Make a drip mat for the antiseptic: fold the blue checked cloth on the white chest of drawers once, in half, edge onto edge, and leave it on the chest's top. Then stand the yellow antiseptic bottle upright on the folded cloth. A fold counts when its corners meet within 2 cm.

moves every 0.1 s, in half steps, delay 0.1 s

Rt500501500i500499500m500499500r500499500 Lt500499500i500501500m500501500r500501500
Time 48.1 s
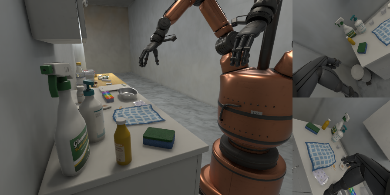C517 R507516456500600500425500434081t513490603i518589604m503590605r489590602e579425502 L571507370500600500576500565081t513510603i518411604m503411605r489410602e657421392

R497506492500502500500t500512501i500488501m500488500r500488500 L493506502500504500500t500489501i500512501m500512500r500512500
R492516476500504500500t500512501i500486501 L482518505500510500500t500488501i500514501r500512500
R483532456500506500500t500514500i500487500m500488500r500489500 L468536506500516500500t500486500i500513500m500512500r500511500
R477546439500510500500t500502500i500501500m500499500r500494500 L455550508500522500500t500488500i500511500m500512500r500512500
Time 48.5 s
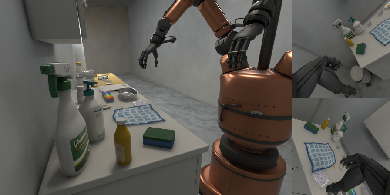C517 R505518452500600500424500435064t513501604i518576605m503579605r489579602e577425500 L568510371500600500579500561065t513500605i518424605m503421605r489421602e655422391

R472556427500512500500t500513500i500493500m500495500r500493500 L444560512500526500500t500488500i500512500m500512500r500512500
R470560417500514500500t500504500i500496500m500495500 L440566513500530500500t500487500i500512500m500512500r500512500
R470564417500514500500i500496500 L437568514500532500500t500488500i500511500m500512500r500512500
R471568421500516503500t500507500i500496500m500497500 L437566514500532500500i500505500m500505500r500505500
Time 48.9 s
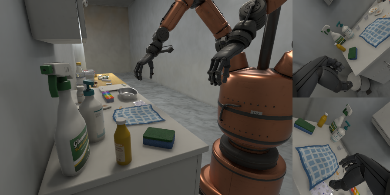C517 R499531435501600500418501443049t513510605i518571605m503573605r490571602e567432484 L556524374500600500590500544035t513485605i518438605m503436605r489435602e642429388

R473574431500516503500t500499500i500500499 L440564513500530500500t500498500i500503500m500505500r500505500
R478576440500512500500i500501500 L444560512501528501500t500501500m500501500r500503500
R485572457500510500500 L451552510501524501500t501493498i500506499m500504499
R490564472499508501500 L459544509500520500500t500499500i500501500m500501500
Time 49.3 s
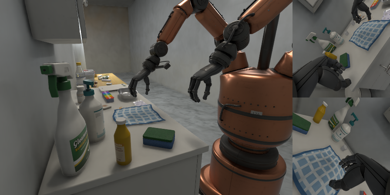C517 R493547421501600500413501452049t513509605i518570605m503571605r490571602e561444463 L543538377500600500597500522025t513480604i518443605m503442605r490442602e629442382

R495548482499506501500 L469532507499516501500t500492498i500505499m500503499
R497534492 L476524506499512501500t499501501i500498500m500500501
R500518494500502500500 L486514504501508501500m500500501
R499506499 Lm500499500
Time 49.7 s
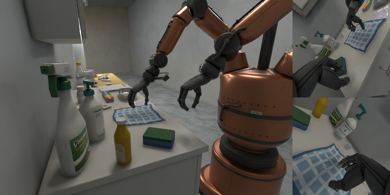C517 R492557417500600500411500455050t513508605i518571606m503571605r490571602e558453455 L536545378500600500599500511018t513476604i518445605m503444605r490443602e624453377

L500500500500500500500
R501500501
R501500501 L501498501
hold
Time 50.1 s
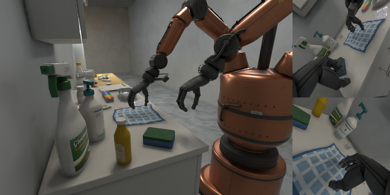C517 R492558417500600500410500456050t513508605i518571606m503571605r490571602e558454455 L536545378500600500599500511022t512478605i518444605m503443605r490443602e624455376

R501500501
R501508501
R500518500
R500522500
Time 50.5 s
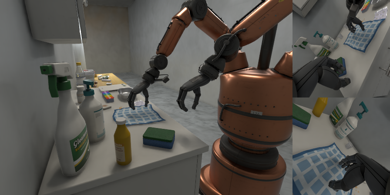C517 R492559417500600500410500456050t513508605i518571606m503571605r490571602e557455455 L536545378500600500599500511022t512478605i518444605m503443605r490443602e624455376

R500522500
R500518500
R500514500
R500510500
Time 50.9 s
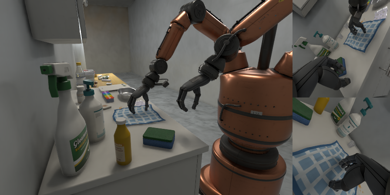C517 R492564417500600500410500456050t513508605i518571606m503571605r490571602e556458454 L536545378500600500599500511022t512478605i518444605m503443605r490443602e624455376

R501508501
R501506501
hold
R500502500
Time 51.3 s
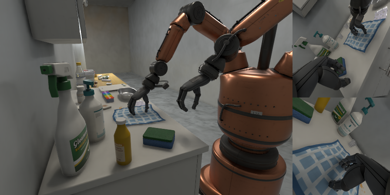C517 R492566417500600500410500456050t513508605i518571606m503571605r490571602e555460454 L536545378500600500599500511022t512478605i518444605m503443605r490443602e624455376

R500504500
hold
hold
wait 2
R500502500
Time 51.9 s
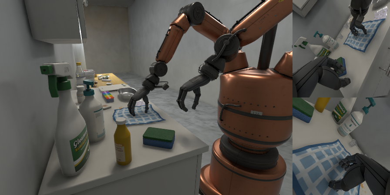C517 R492566417500600500410500456050t513508605i518571606m503571605r490571602e555460454 L536545378500600500599500511022t512478605i518444605m503443605r490443602e624455376

R500506500
R501506501
R503504500
hold
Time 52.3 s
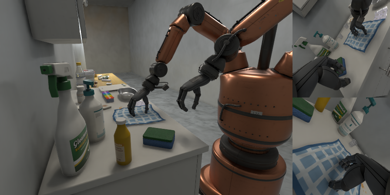C517 R492567417500600500410500456050t513508605i518571606m503571605r490571602e554461454 L536545378500600500599500511022t512478605i518444605m503443605r490443602e624455376

hold
R503504497
R509504481
R516502464
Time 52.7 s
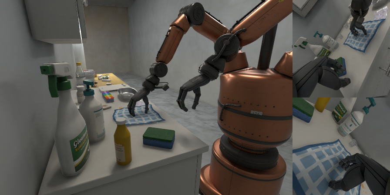C517 R492567416500600500410500456050t512508604i518571606m503571605r490571602e555461452 L536545378500600500599500511022t512478605i518444605m503443605r490443602e624455376

R521502452t500499500
R523502450
R519502458i500500499
R514502469
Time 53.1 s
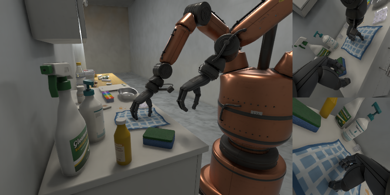C517 R496567407500600500410500456050t512508604i518571605m503571605r490571602e559462446 L536545378500600500599500511022t512478605i518444605m503443605r490443602e624455376

R506502484
hold
Ri500500501
Rt500501500
R501498501t500507500i500492500m500493500r500493500 L499500501
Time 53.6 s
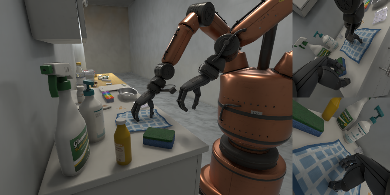C517 R497567404500600500410500456050t512507604i518571605m503570605r490571602e561462442 L536545378500600500599500511022t512478605i518444605m503443605r490443602e624455376

R501484501t500512500i500488500m500488500r500488500 L489506506
R503466505t500512500i500488500m500488500r500488500 L478512513
R511454526t501508499i500496500m500498500r500494500 L466520520
R520454550t502523493i500487496m500494498r500494500 L456528528
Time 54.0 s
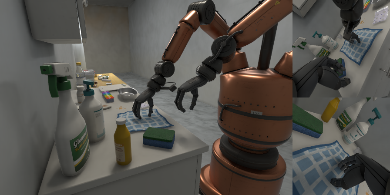C517 R498564404500600500410500456030t512517605i518560605m503560605r490560602e562459443 L534546379500600500599500511022t512478605i518444605m503443605r490443602e622456377

R525474568t500502499i500497499m500498499r500495500 L454534531
R527496578500502500500t501513497i500491498m500494499r500499500 L456536528
R528504573t499493503i500504502m500502501r500502500 L463534521
R525504559t500506499i500497500m500499500 L473528516
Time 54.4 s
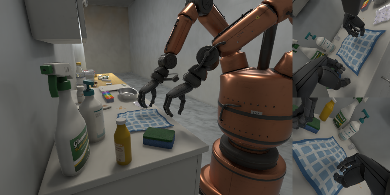C517 R504558420500600500410500456009t514531602i518551603m503555604r490555602e561448456 L523554386500600500599500511022t512478605i518444605m503443605r490443602e612468382

R518504543t499491502i500505501m500502501 L481520512499500501500
R513502528i500504501 L488512508
R506500514m500501501 L493506505
hold
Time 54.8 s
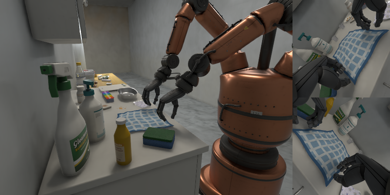C517 R507559428500600500410500456017t513526604i518555605m503557605r489557602e560446461 L519558388500600500599500511022t512478605i518444605m503443605r490443602e609472384

hold
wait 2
R501502501 L500500500
R504508501 L500508500
R506516502 L501516501
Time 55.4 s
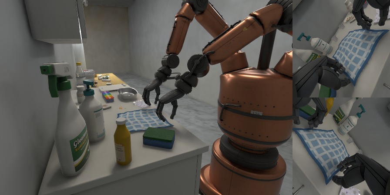C517 R507559428500600500410500456022t512522604i518556605m503557606r489557602e560446461 L519559388500600500599500511022t512478605i518444605m503443605r490443602e609472385

R506522502 L503520503
R506520500 L504520501
R504516498 L503516500
R503514500 L500512500
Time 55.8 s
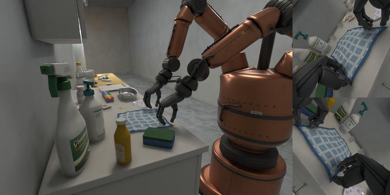C517 R508563429500600500410500456022t512522604i518556605m503557606r489557602e558449461 L519563389500600500599500511022t512478605i518444605m503443605r490443602e608474385

R501512501 L500510500
R501508501 L501508501
R501506501 L500506500
R500506500 L500506500
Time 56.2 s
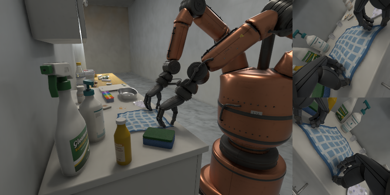C517 R509566428500600500410500456022t512522604i518556605m503557606r489557602e557451460 L519565389500600500599500511022t512478605i518444605m503443605r490443602e608476386

R500506500 L500506500
R500506500 L500506500
R501506501 L501506501
hold
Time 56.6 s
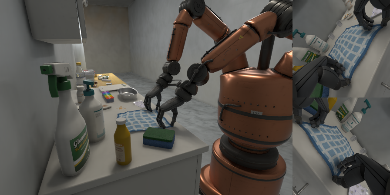C517 R509567428500600500410500456021t512522604i518556605m503557605r489557602e557452460 L519566389500600500599500511022t512478605i518444605m503443605r490443602e607476386

L500508500t501501500
R500506500
Lm500500501
Ri500501500
Rt500504500i500495500m500495500r500494500 Lt501496500i500504500m500504500r500505500
Lm500505500
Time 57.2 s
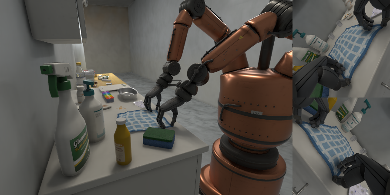C517 R509567428499600500410499456021t512522604i518556605m503556605r489557602e556452460 L519566389499600500599501511022t512478604i518444605m503444605r490443602e607477386

Rt500504500i500495500r500494500 L501506501t500495500i500504500m500505500r500506500
R503506500t500503500i500495500m500496500r500494500 Lt500495500i500504500m500504500r500506500
Rt500503500i500495500m500496500r500494500 Li500504500m500505500r500506500
Rt500503500i500495500m500496500r500494500 Lt500495500i500504500r500506500
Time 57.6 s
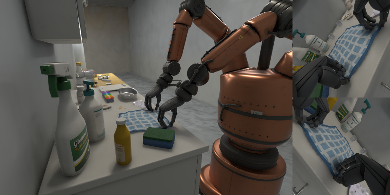C517 R509567428499600499410499456010t512527604i518549605m503550605r489549603e556452460 L519566389500600500599500511011t512473605i518449605m504450605r489451602e607476386

Rt500504500i500495500m500496500r500494499 Lt501495500i500504500m500505500r500506500
Rt500504500i500495500m500496500r500494499 L500508500t501495500i500504500m500505500r500506500
Rt500504500i500495499m500496500r500494500 Lt501494500i500505500m500505500r500506500
Rt500505500i500494498m500495500 L501508499t500498500i500505500m500506500
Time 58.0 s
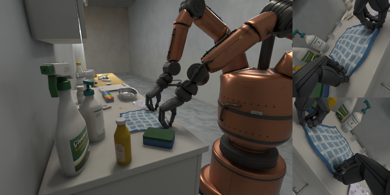C517 R509567428499600499410499456002t512530604i518544606m503546605r489541602e557452460 L519566389499600500599501511004t512471605i518454605m503454606r489458603e607476386

Rt500505500m500495500 Li500505499m500501499r500503499
Rt500501500i500496499m500495500 L503508500i500506499
R500506503m500499500 Lt500492498i500502499m500503499
Rt501505498i499499499m500499499 Lt500488496i499504498m500506498
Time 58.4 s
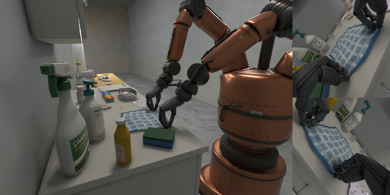C517 R509567428500600500410499456000t512530605i518542606m503542606r489538602e557452460 L519566389499600500599501511001t513470605i518458605m503454606r489462602e607476386

Rt501512497i499497499m500498499 Lt501483494i499507497m500506498
Rt502517495i499494497m501496498 Lt501483494i499509497
Rt502518494i499491497m501495498 L499506499
R500506500
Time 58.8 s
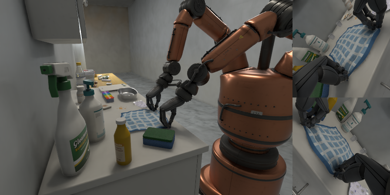C517 R509567428500600500410500456000t513532605i518543606m503542605r489538602e557452460 L519566389500600500599500511000t512467605i518457606m503459605r489462602e607476386

Lt502484494m501504498
Rt502517493 L500508500
Rm500494497
L500506503
R501506499m500495498
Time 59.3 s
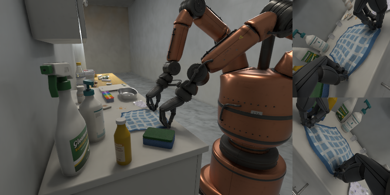C517 R509567428500600500410500456000t512532605i518542606m503541605r489538602e557452460 L519566389499600500599501511000t513466605i518457606m504459605r489462602e607476386

Li499510496
Rt502518494
L500508500
Rm501495498 Lt501484494
Ri499490496 Lm500504498
Rt502518493
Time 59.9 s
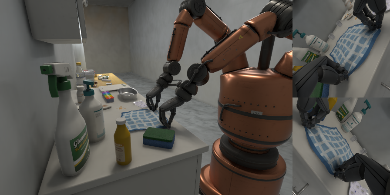C517 R509567428500600500410500456000t512533605i518543606m503541606r489538602e557452459 L519566389499600500599501511000t513466605i519457606m504459605r489462602e607476387

R501502501 L501504501
R504488501m500494497 L506490502i497510496
R506468502500498500500 L510468506500498500500t501484494m500504499
R509440505500496500500 L517440507500496500500
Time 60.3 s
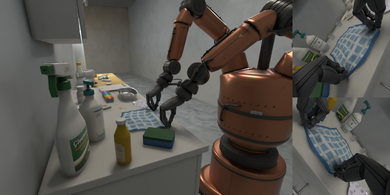C517 R509565428500600500410500456000t513533605i520542606m503541605r489538602e557451460 L520565389500600500599500511000t513465605i518456606m503459605r489462602e607475387

R512422508500496500500t501518493i497490496 L522424509
R515414508501496499500 L523416510500496500500m501504498
R513414506501494499500m502495498 L522414509500496500500
R512414505500494500500 L519414509501496499500
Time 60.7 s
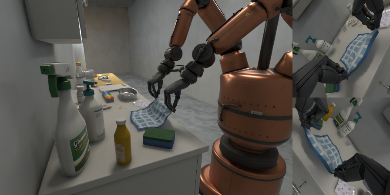C517 R512548430500600500412500453000t512533605i518542606m502540605r489538602e565439465 L524548391499600500599501514000t512465605i517456606m503460605r489462602e612461388

R512414505500494500500 L517414507501494499500
R512412505 L519414506
R509418505500496500500 L515418508500496500500e534460495
R494430498500494500500 L501428501500494500500e524476494
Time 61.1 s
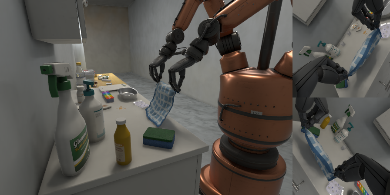C517 R514527431500600500414500449000t512533605i518542605m504540606r489538602e579425473 L528527393500600500598500518000t512465605i517456606m503460605r489462602e622446387

R477456490 L486452495
R454500483501498499500 L459496485
R439536475 L441538477
R433556476 L433556473
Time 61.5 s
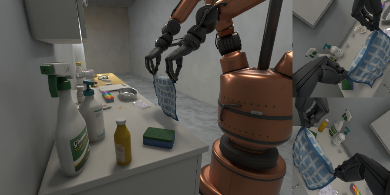C517 R508524428501600501415501447000t512533605i518542605m504540606r489538602e578425472 L523523391500600500598500520000t512465605i517456606m503460605r489462602e621448386

R436556475 L435556474
R439552475 L439554475497498503500
R443552476 L443552476498498506500
R455552481 L454550483499500507500
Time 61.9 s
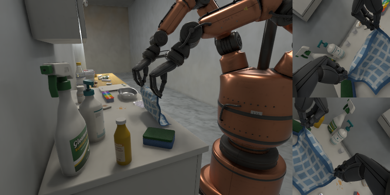C517 R493536423501600501415501447000t512533605i518542605m504540606r489538602e565438466 L509535385500600500598500520000t512465605i517456606m503460605r489462602e609467388

R468548488 L468548485499500507500
R484536494 L483536493
R494524498 L493526496
R499512499 L497512500499500501500
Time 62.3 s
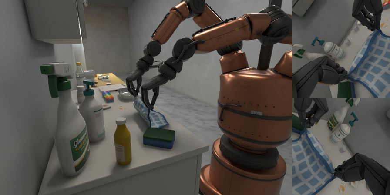C517 R487546420501600501415501447000t512533605i518542605m504540606r489538602e558448463 L502545383496600500598504520000t512465605i517456606m503460605r489462602e604482391

R500502500
hold
hold
hold
R501500501 L503500500
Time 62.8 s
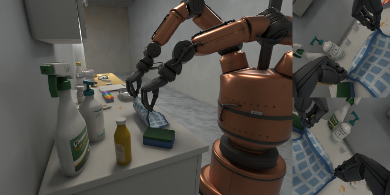C517 R487547420501600501415501447000t512533605i518542605m504540606r489538602e557449463 L502546383496600499598505520000t512465605i517456606m503460605r489462602e604483392

R515508508 L513508506
R526516515499498501500 L525516511500500497500
R538522523 L535524515501500493500
R544528526500500503500 L542532519501500493500
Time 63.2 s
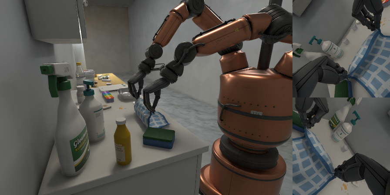C517 R490548422501600500415501447000t512533605i518542605m504540606r489538602e557449465 L505548384496600499598504520000t512465605i517456606m503460605r489462602e605480390

R545536521 L544538517501500496500
R544540517500500500500 L542538513
R538540515 L536536511e504482501
R529536512 L529534510
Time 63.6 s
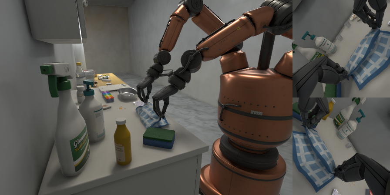C517 R500556426499600500415500447000t512533605i518542605m504540606r489538602e556448468 L514556388500600500598500520000t512465605i517456606m503460605r489462602e606473390

R522532509 L519530506
R515530508 L512528505
R507524504 L509522502
R503516503 L504514501
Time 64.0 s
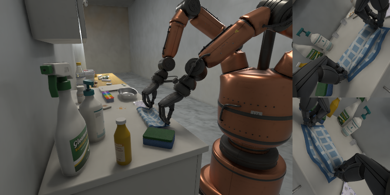C517 R505564428500600500415500447000t512533605i518542606m504540606r489538602e554451468 L518563389500600500598500520000t512465605i517456606m503460605r489462602e606472391

R501508501 L503508500
hold
hold
hold
R497486500 L497486497
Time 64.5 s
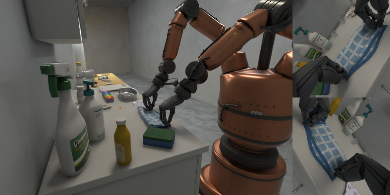C517 R505566428500600500415500447000t512533605i518542605m504540606r489538602e553453468 L519565389500600500598500520000t512465605i517456606m503460605r489462602e605473392

R493468499 L493468496
R488448495 L484450494
R486434495 L478440491
R486436495 L475442489
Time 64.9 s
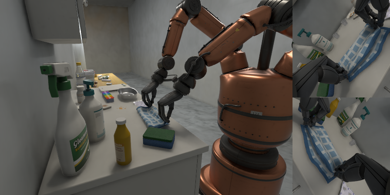C517 R503560428500600500415500447000t512533605i518542605m504540606r489538602e555449469 L517559389500600500598500520000t512465605i517456606m503460605r489462602e607472390

R487444494 L475452489
R488458495 L480466490
R493470499 L487476494
R497486500 L494488498
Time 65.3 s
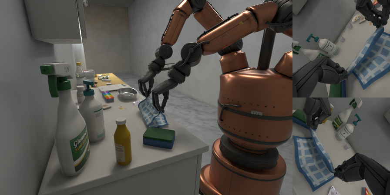C517 R500547426500600500415500447000t512533605i518542606m504540606r489538602e560442469 L512548386500600500598500520000t512465605i517456606m503460605r489462602e607472388

hold
hold
hold
hold
R510512509500506500500 L507512504500504500500
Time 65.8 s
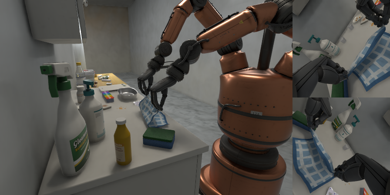C517 R500546426500600500415500447000t512533605i518542606m504540606r489538602e561441469 L511547386500600500598500520000t512465605i517456606m503460605r489462602e607473388

R524526516500510500500 L515526510500510500500
R532540518501514499500 L521538513500514500500
R534548516501518499500 L525544511500516500500
R529550512500518500500 L520546507500516500500
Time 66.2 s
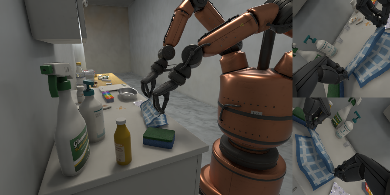C517 R504551429500600500412500453000t512533605i518542606m504540606r489538602e561442467 L513552388500600500599500514000t512465605i517456606m503460605r489462602e608473387

R522546509500514500500 L514544505501514501500
R514542505500508500500 L510538504500508500500
R509536502 L507530501
R503526503 L504522501500502500500
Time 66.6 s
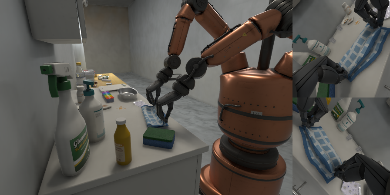C517 R509561430500600500407500462000t513533605i518542606m504540606r489538602e559447462 L517561389500600500600500505000t512465605i517456606m503459605r489462602e608477384

R501516501 L503514500
R501510501 L501508499
hold
hold
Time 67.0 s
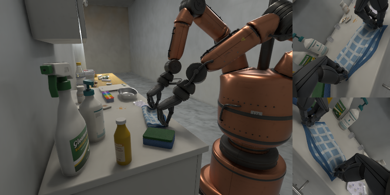C517 R510566431500600500407500462000t513533605i518542606m504540606r489538602e557450461 L517565389500600500600500504000t512465605i517456606m503459605r489462602e608479384

hold
Rt502516494i498492496m500496497r500501500 Lt502487495i500509496m500503498r500498501
R500498500t501506497i499500499m499503499r500507500 Lt501496498i500501499m500496500r500492501
Rt500495499i500510500m500511499r499513500 Lt500507500i500492500m500489500r500489501
Rt501491499i500513500m500512500r500514500 Lt500511500i499487500m501488500r500487500
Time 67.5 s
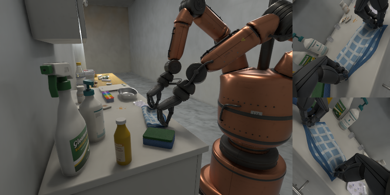C517 R510566431500600500407500462000t512533605i518542605m503541605r489540602e557450461 L517565389500600500600500504000t513465604i518455606m503458605r489459602e608479384

Rt501490500i500513499m500512500 Lt500512500i499490499m501488500r500492499
Rt500494500i500508499m500506500r501506500 Lt500507500i500493499m501491500r500494499
Ri500502500m500502500 Li500496499m500494500
Rr500501500 Li500499500m500498500
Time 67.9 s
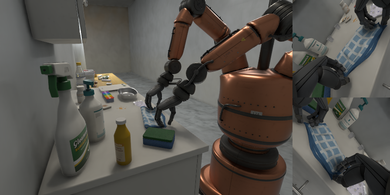C517 R510566431500600500407500462019t513524604i518556605m503555605r489554602e557450461 L517565389500600500600500504019t513476604i517445605m504444605r489447602e608479384

Li500502500m499502500
Ri500499500 L501498501
Lt500499500m500503500
R500498500 L500498500
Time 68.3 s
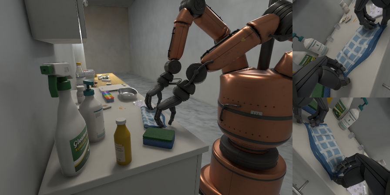C517 R510566431500600500407500462019t512524604i518555605m503555605r489555602e557450461 L517565389500600500600500504020t513477604i517445605m503444605r489445602e608479384

R500490500 L500490500
R500476500 L500478500
R501464501 L501464501
R501458501 L501456501
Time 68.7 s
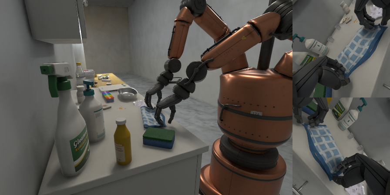C517 R509563431500600500407500462019t512523604i518555605m503555605r489555602e558448462 L517563389500600500600500504018t513476604i518445605m504446605r489445602e608477384

R501458501 L500458500
R501468499 L500468500
R500480500 L500480500
hold
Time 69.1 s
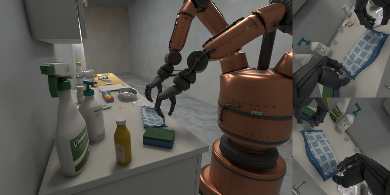C517 R510555431500600500407500462019t512523604i518555605m503555605r489555602e563442463 L517555389500600500600500504018t513476604i518445605m504446605r489445602e610472383

hold
hold
R497494489493502499500t500488500i500513500m500513500r500513500 L511494497t500513500i500487500m500487500r500488501e507490493
R493488475486506498500t500476500i500525500m500524500r500522500 L521486492500498500500t500516500i500484500m500484500e513478488
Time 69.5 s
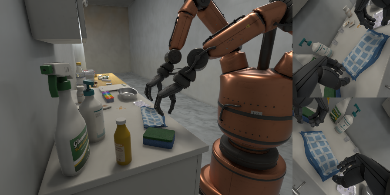C517 R510554431500600500407500462019t512523604i518555605m503555605r489555602e563441463 L517553389500600500600500504018t513476604i518445605m504446605r489445602e610472383

R488482460477510499500t500473500i500525500m500523501r500522501 L530478487i500487500r500488500e522466485
R484478446472514499500i500516500m500518500r500518499 L540472482t500507500m500494500r500492499
R481476440467514498500i500508500 L551466476500498500500
R481476437466514499500 L561464471r500498500
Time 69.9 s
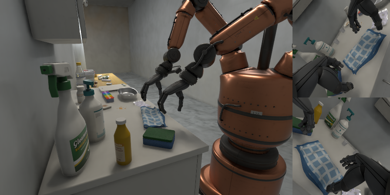C517 R507551422501599485405496469072t512497605i518582606m503580606r489580603e561442466 L523549387500600500600500505048t513491604i518430605m504430605r489431602e615465380

R482476439466516499500 L562466472
R484480437466516496500 L563470471501498499500
R481484437466514496500 L565470472
R481486437466514499500 L566472471500498500500
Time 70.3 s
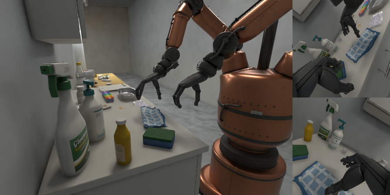C517 R503546407500592460402492482078t512494604i518585606m503585606r489585602e557446469 L537542380500600500600500506050t513492604i518429605m503430605r489429602e625452377

R482488436466516499500 L568476472500498500500
R482490436466516496500 L568478472500498500500
R483494434466514496500 L568480469500496500500
R482498433466514499500 L569482470
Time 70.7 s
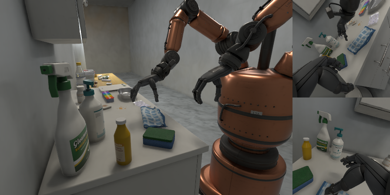C517 R498543392496578438400491496078t512494604i518585606m503585606r489585602e552455469 L552537374499600500600501508050t513492604i518429605m503430605r489429602e636442375

R482502433466516499500e476564484 L568484472501498499500
R482504433467516498500 L565484472
R482506433467514498500 L561486474
R483506434467514498500 L555488477499498499500
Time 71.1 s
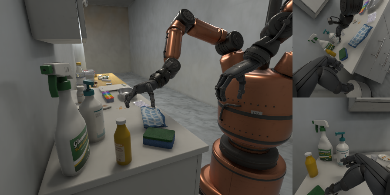C517 R494542377489561421401494509078t512494604i518585606m503585606r489585602e547468465 L566533367500600500600500510050t513492604i518429605m503430605r489429602e649436372

R484506443472514499500 L546490482
R487506451476510500500 L536492487500498500500
R492504464482508500500 L526494489
R496502478487506499500 L518496492
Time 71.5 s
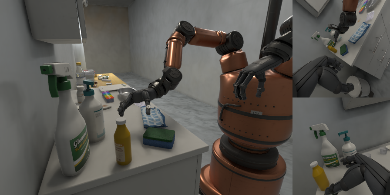C517 R490543363482543411402498520078t512494604i518585606m503585606r489585602e546482457 L577531362500600500599500511050t513492604i518429605m503430605r489429602e659434371

R497500489 L511496497
hold
hold
hold
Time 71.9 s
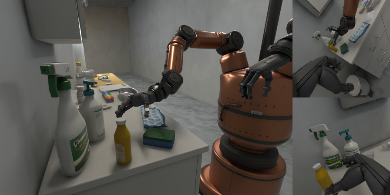C517 R489544360479538410403500522078t512494604i518585606m503585606r489585602e547486455 L579530361500600500599500511050t513492604i518429605m503430605r489429602e662434370

R498506482t500506501i500492500m500496500r500494500
R492512461
R490518445t500505500i500498499m500496500r500494500
R488520441t500503500i500499500m500496500
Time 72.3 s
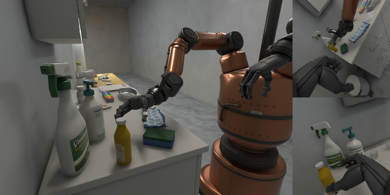C517 R488545354479538410403500522068t512499605i518577606m503581606r489579602e548489451 L579530361500600500599500511050t513492604i518429605m503430605r489429602e662434370

R490518445500498500500t500502500i500499500m500496500
R490514454t500502500i500498500m500499500
R492508466m500498500
R496504478t500504500
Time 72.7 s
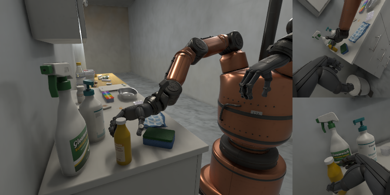C517 R486549343481538410402500521063t513502605i518577606m503578606r489577602e556501439 L579530361500600500599500511050t513492604i518429605m503430605r489429602e662434370

R499500489t500499500i500501500m500500499
Rt500504500i500498500m500499500
Rt500499500i500500499
R499500501
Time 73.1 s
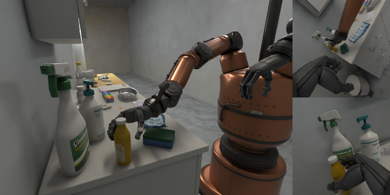C517 R486550341480538410402500521059t513504605i518575605m503577605r489577602e561506435 L579530361500600500599500511050t513492604i518429605m503430605r489429602e662434369

Ri500501500
hold
Rt500503500i500493501m500495500r500494500
Ri500495500
Ri500496500m500495500r500495500
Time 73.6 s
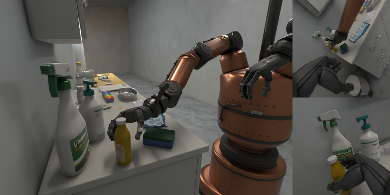C517 R485550341480538410402500521059t512503605i518575606m503575605r489576602e561506435 L579530361500600500599500511050t513492604i518429605m503430605r489429602e662434369

Rt500503500i500496500m500495500r500495500
Ri500496500m500495500r500495500
Rt500503500i500496500m500495500r500495500
Rt500503500i500495500m500495500r500495500
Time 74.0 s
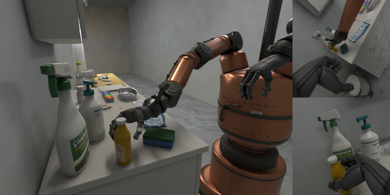C517 R485550341480538410402500521048t512507605i518568606m503568606r489568602e561506435 L579530361500600500599500511050t513492604i518429605m503430605r489429602e662434369

Rt500503500i500495500m500495500r500495500
Rt500503500i500495500m500494500r500495500
Rt500504500i500494500m500494500r500495500
Rt500499500i500494500m500499500r500495500
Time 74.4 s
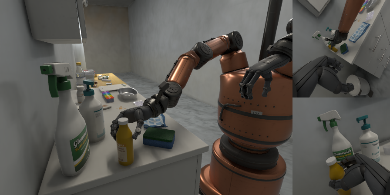C517 R485550341480538410402500521040t512510605i518563606m503562606r489562602e561506435 L579530361500600500599500511050t513492604i518429605m503430605r489429602e662434369

Rt500503499i500498499m500499499r500494500
Rt501511499i500496499m500497499
Rt501518497i500493498m500495498r500498500
Rt501519497i500491498m500495498r500498499
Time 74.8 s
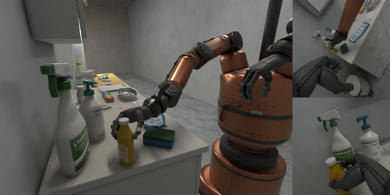C517 R485550341480538410402500521038t513510605i518560605m503560605r489557602e561506435 L579530361500600500599500511050t513492604i518429605m503430605r489429602e662434369

Rt500519497i499489498m500493498r500497499
hold
hold
hold
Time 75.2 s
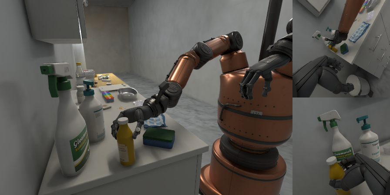C517 R485550341480538410402500521035t513512604i517560605m503560605r489557602e561506435 L579530361500600500599500511050t513492604i518429605m503430605r489429602e662434369

R503482505
R506462514
R512440532
R520434550
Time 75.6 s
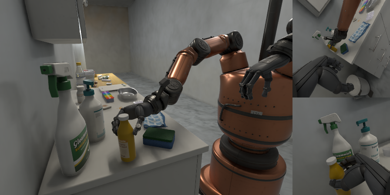C517 R486545343480538410402500521035t513511604i517560606m503559605r489557602e555494441 L579530361500600500599500511050t513492604i518429605m503430605r489429602e662434369

R522446568500504500500
R525468581500506500500
R525484589500506500500
R525494592500506500500
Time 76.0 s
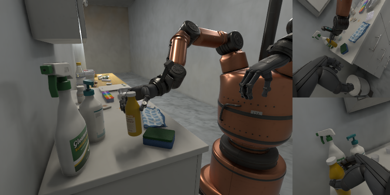C517 R491535356478538410403500524035t513511604i517560606m503559605r489557602e549480452 L579530361500600500599500511050t513492604i518429605m503430605r489429602e662434369

R524500594501506499500
R524500594501506499500
R525498592500506500500
R525498592500506500500
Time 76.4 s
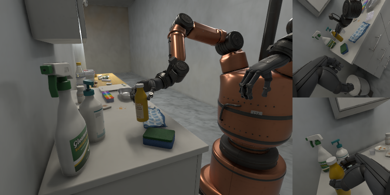C517 R496535376474538411404500528035t513511604i517560606m503559605r489557602e546470467 L579530361500600500599500511050t513492604i518429605m503430605r489429602e662434369

R524500594500506500500t499519497
R524502591500506500500e498482562
R522512584500506500500e498492554
R520522571500504500500
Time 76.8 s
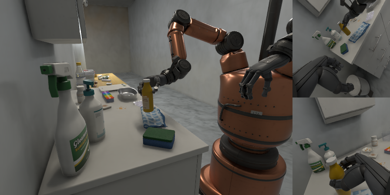C517 R501535397470538413406500533035t512511604i517559606m503559605r489557602e545464480 L579530361500600500599500511050t513492604i518429605m503430605r489429602e662434369

R516532551
R509540535
R505536521
R505524510
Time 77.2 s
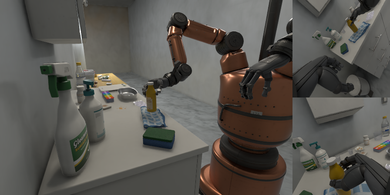C517 R505541409468538413406500535035t512511604i517559606m503559605r489557602e544466486 L579530361500600500599500511050t513492604i518429605m503430605r489429602e662434369

R502512504
hold
hold
hold
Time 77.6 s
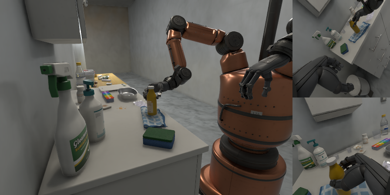C517 R505545410468538413406500534035t512511604i517559606m503559605r489557602e543469487 L579530361500600500599500511050t513492604i518429605m503430605r489429602e662434369

R500506500
R500514500
R500516500
R500514500
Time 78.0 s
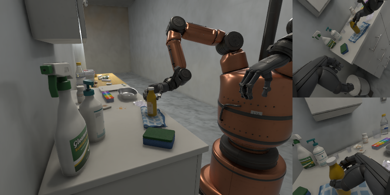C517 R505547410468538413406500534035t512511604i517559606m503559605r489557602e543471486 L579530361500600500599500511050t513492604i518429605m503430605r489429602e662434369

R500510500
R500508500
hold
hold
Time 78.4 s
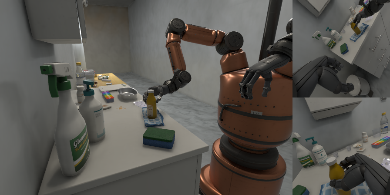C517 R505549410468538413406500534035t512511604i517559606m503559605r489557602e542473486 L579530361500600500599500511050t513492604i518429605m503430605r489429602e662434369

Rt500514498i500493498m501495499
Rt500505500i500498500m500498500r500499500
Rt500499500i500501500m500501500r500501500
Rt500497500i500503500m500503500r500504500
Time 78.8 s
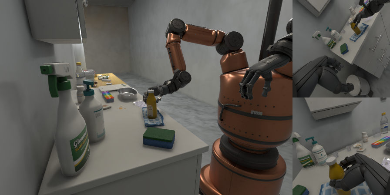C517 R505549410468538413406500535036t513511605i517560606m503560605r489557602e542473486 L579530361500600500599500511050t513492604i518429605m503430605r489429602e662434369

Rt499496500i500505500m500505500r500506500
Rt500485499i500520499m500518499r500517501
Rt500480498i500525499m500523500r500527500
Rt500486499i500519499m500520500r501521500
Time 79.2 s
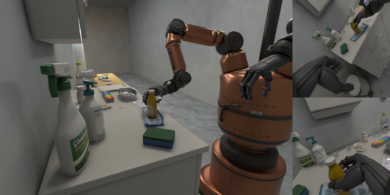C517 R505550410468538413406500534052t512504605i518569606m503568606r489565603e542473486 L579530361500600500599500511050t513492604i518429605m503430605r489429602e662434369

Rt500495500r501513499
hold
hold
hold
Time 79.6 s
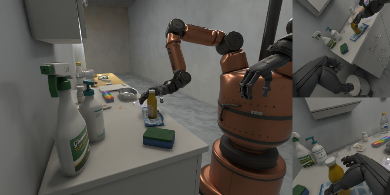C517 R505550410468538413406500534081t512491604i518588605m503587606r490588603e542473486 L579530361500600500599500511050t513492604i518429605m503430605r489429602e662434369

hold
hold
hold
hold
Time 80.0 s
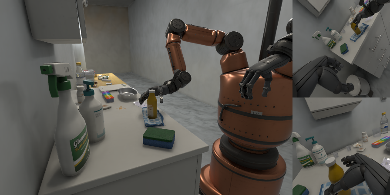C517 R505550410468538413406500534081t512491604i518588605m503587606r490588602e542473486 L579530361500600500599500511050t513492604i518429605m503430605r489429602e662434369

R503498503
R506494514
R511488526
R520478544
R526468558
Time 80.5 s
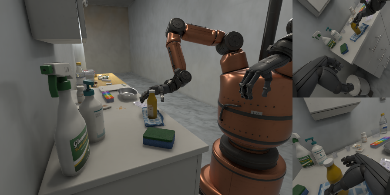C517 R506548413468538413406500534081t512491604i518588605m503587606r490588602e542471488 L579530361500600500599500511050t513492604i518429605m503430605r489429602e662434369

R525452559
R521436551
R518430537
R511432526
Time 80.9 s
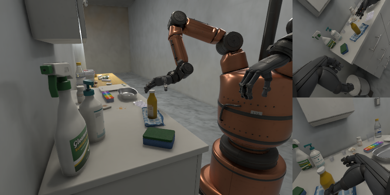C517 R511538425468538413406500535081t512491604i518588605m503587606r490588602e547459497 L579530361500600500599500511050t513492604i518429605m503430605r489429602e662434369

R507448517
R503464511
R502482504
hold
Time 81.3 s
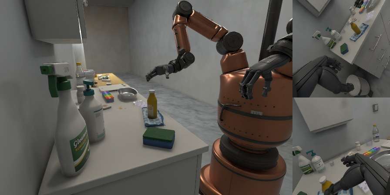C517 R513527429468538413406500535081t512491604i518588605m503587606r490588602e554448501 L579530361500600500599500511050t513492604i518429605m503430605r489429602e662434369

R500498500
hold
hold
hold
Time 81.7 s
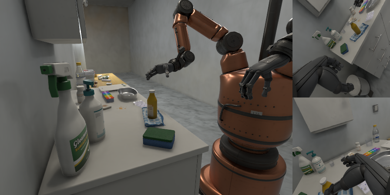C517 R513526430468538413406500534081t512491604i518588605m503587606r490588602e555447501 L579530361500600500599500511050t513492604i518429605m503430605r489429602e662434369

hold
hold
hold
hold
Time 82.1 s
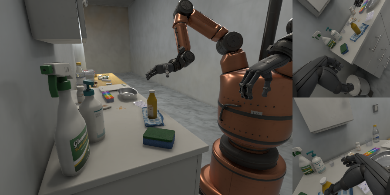C517 R513526430468538413406500534081t512491604i518588605m503587606r490588602e555447501 L579530361500600500599500511050t513492604i518429605m503430605r489429602e662434369

done
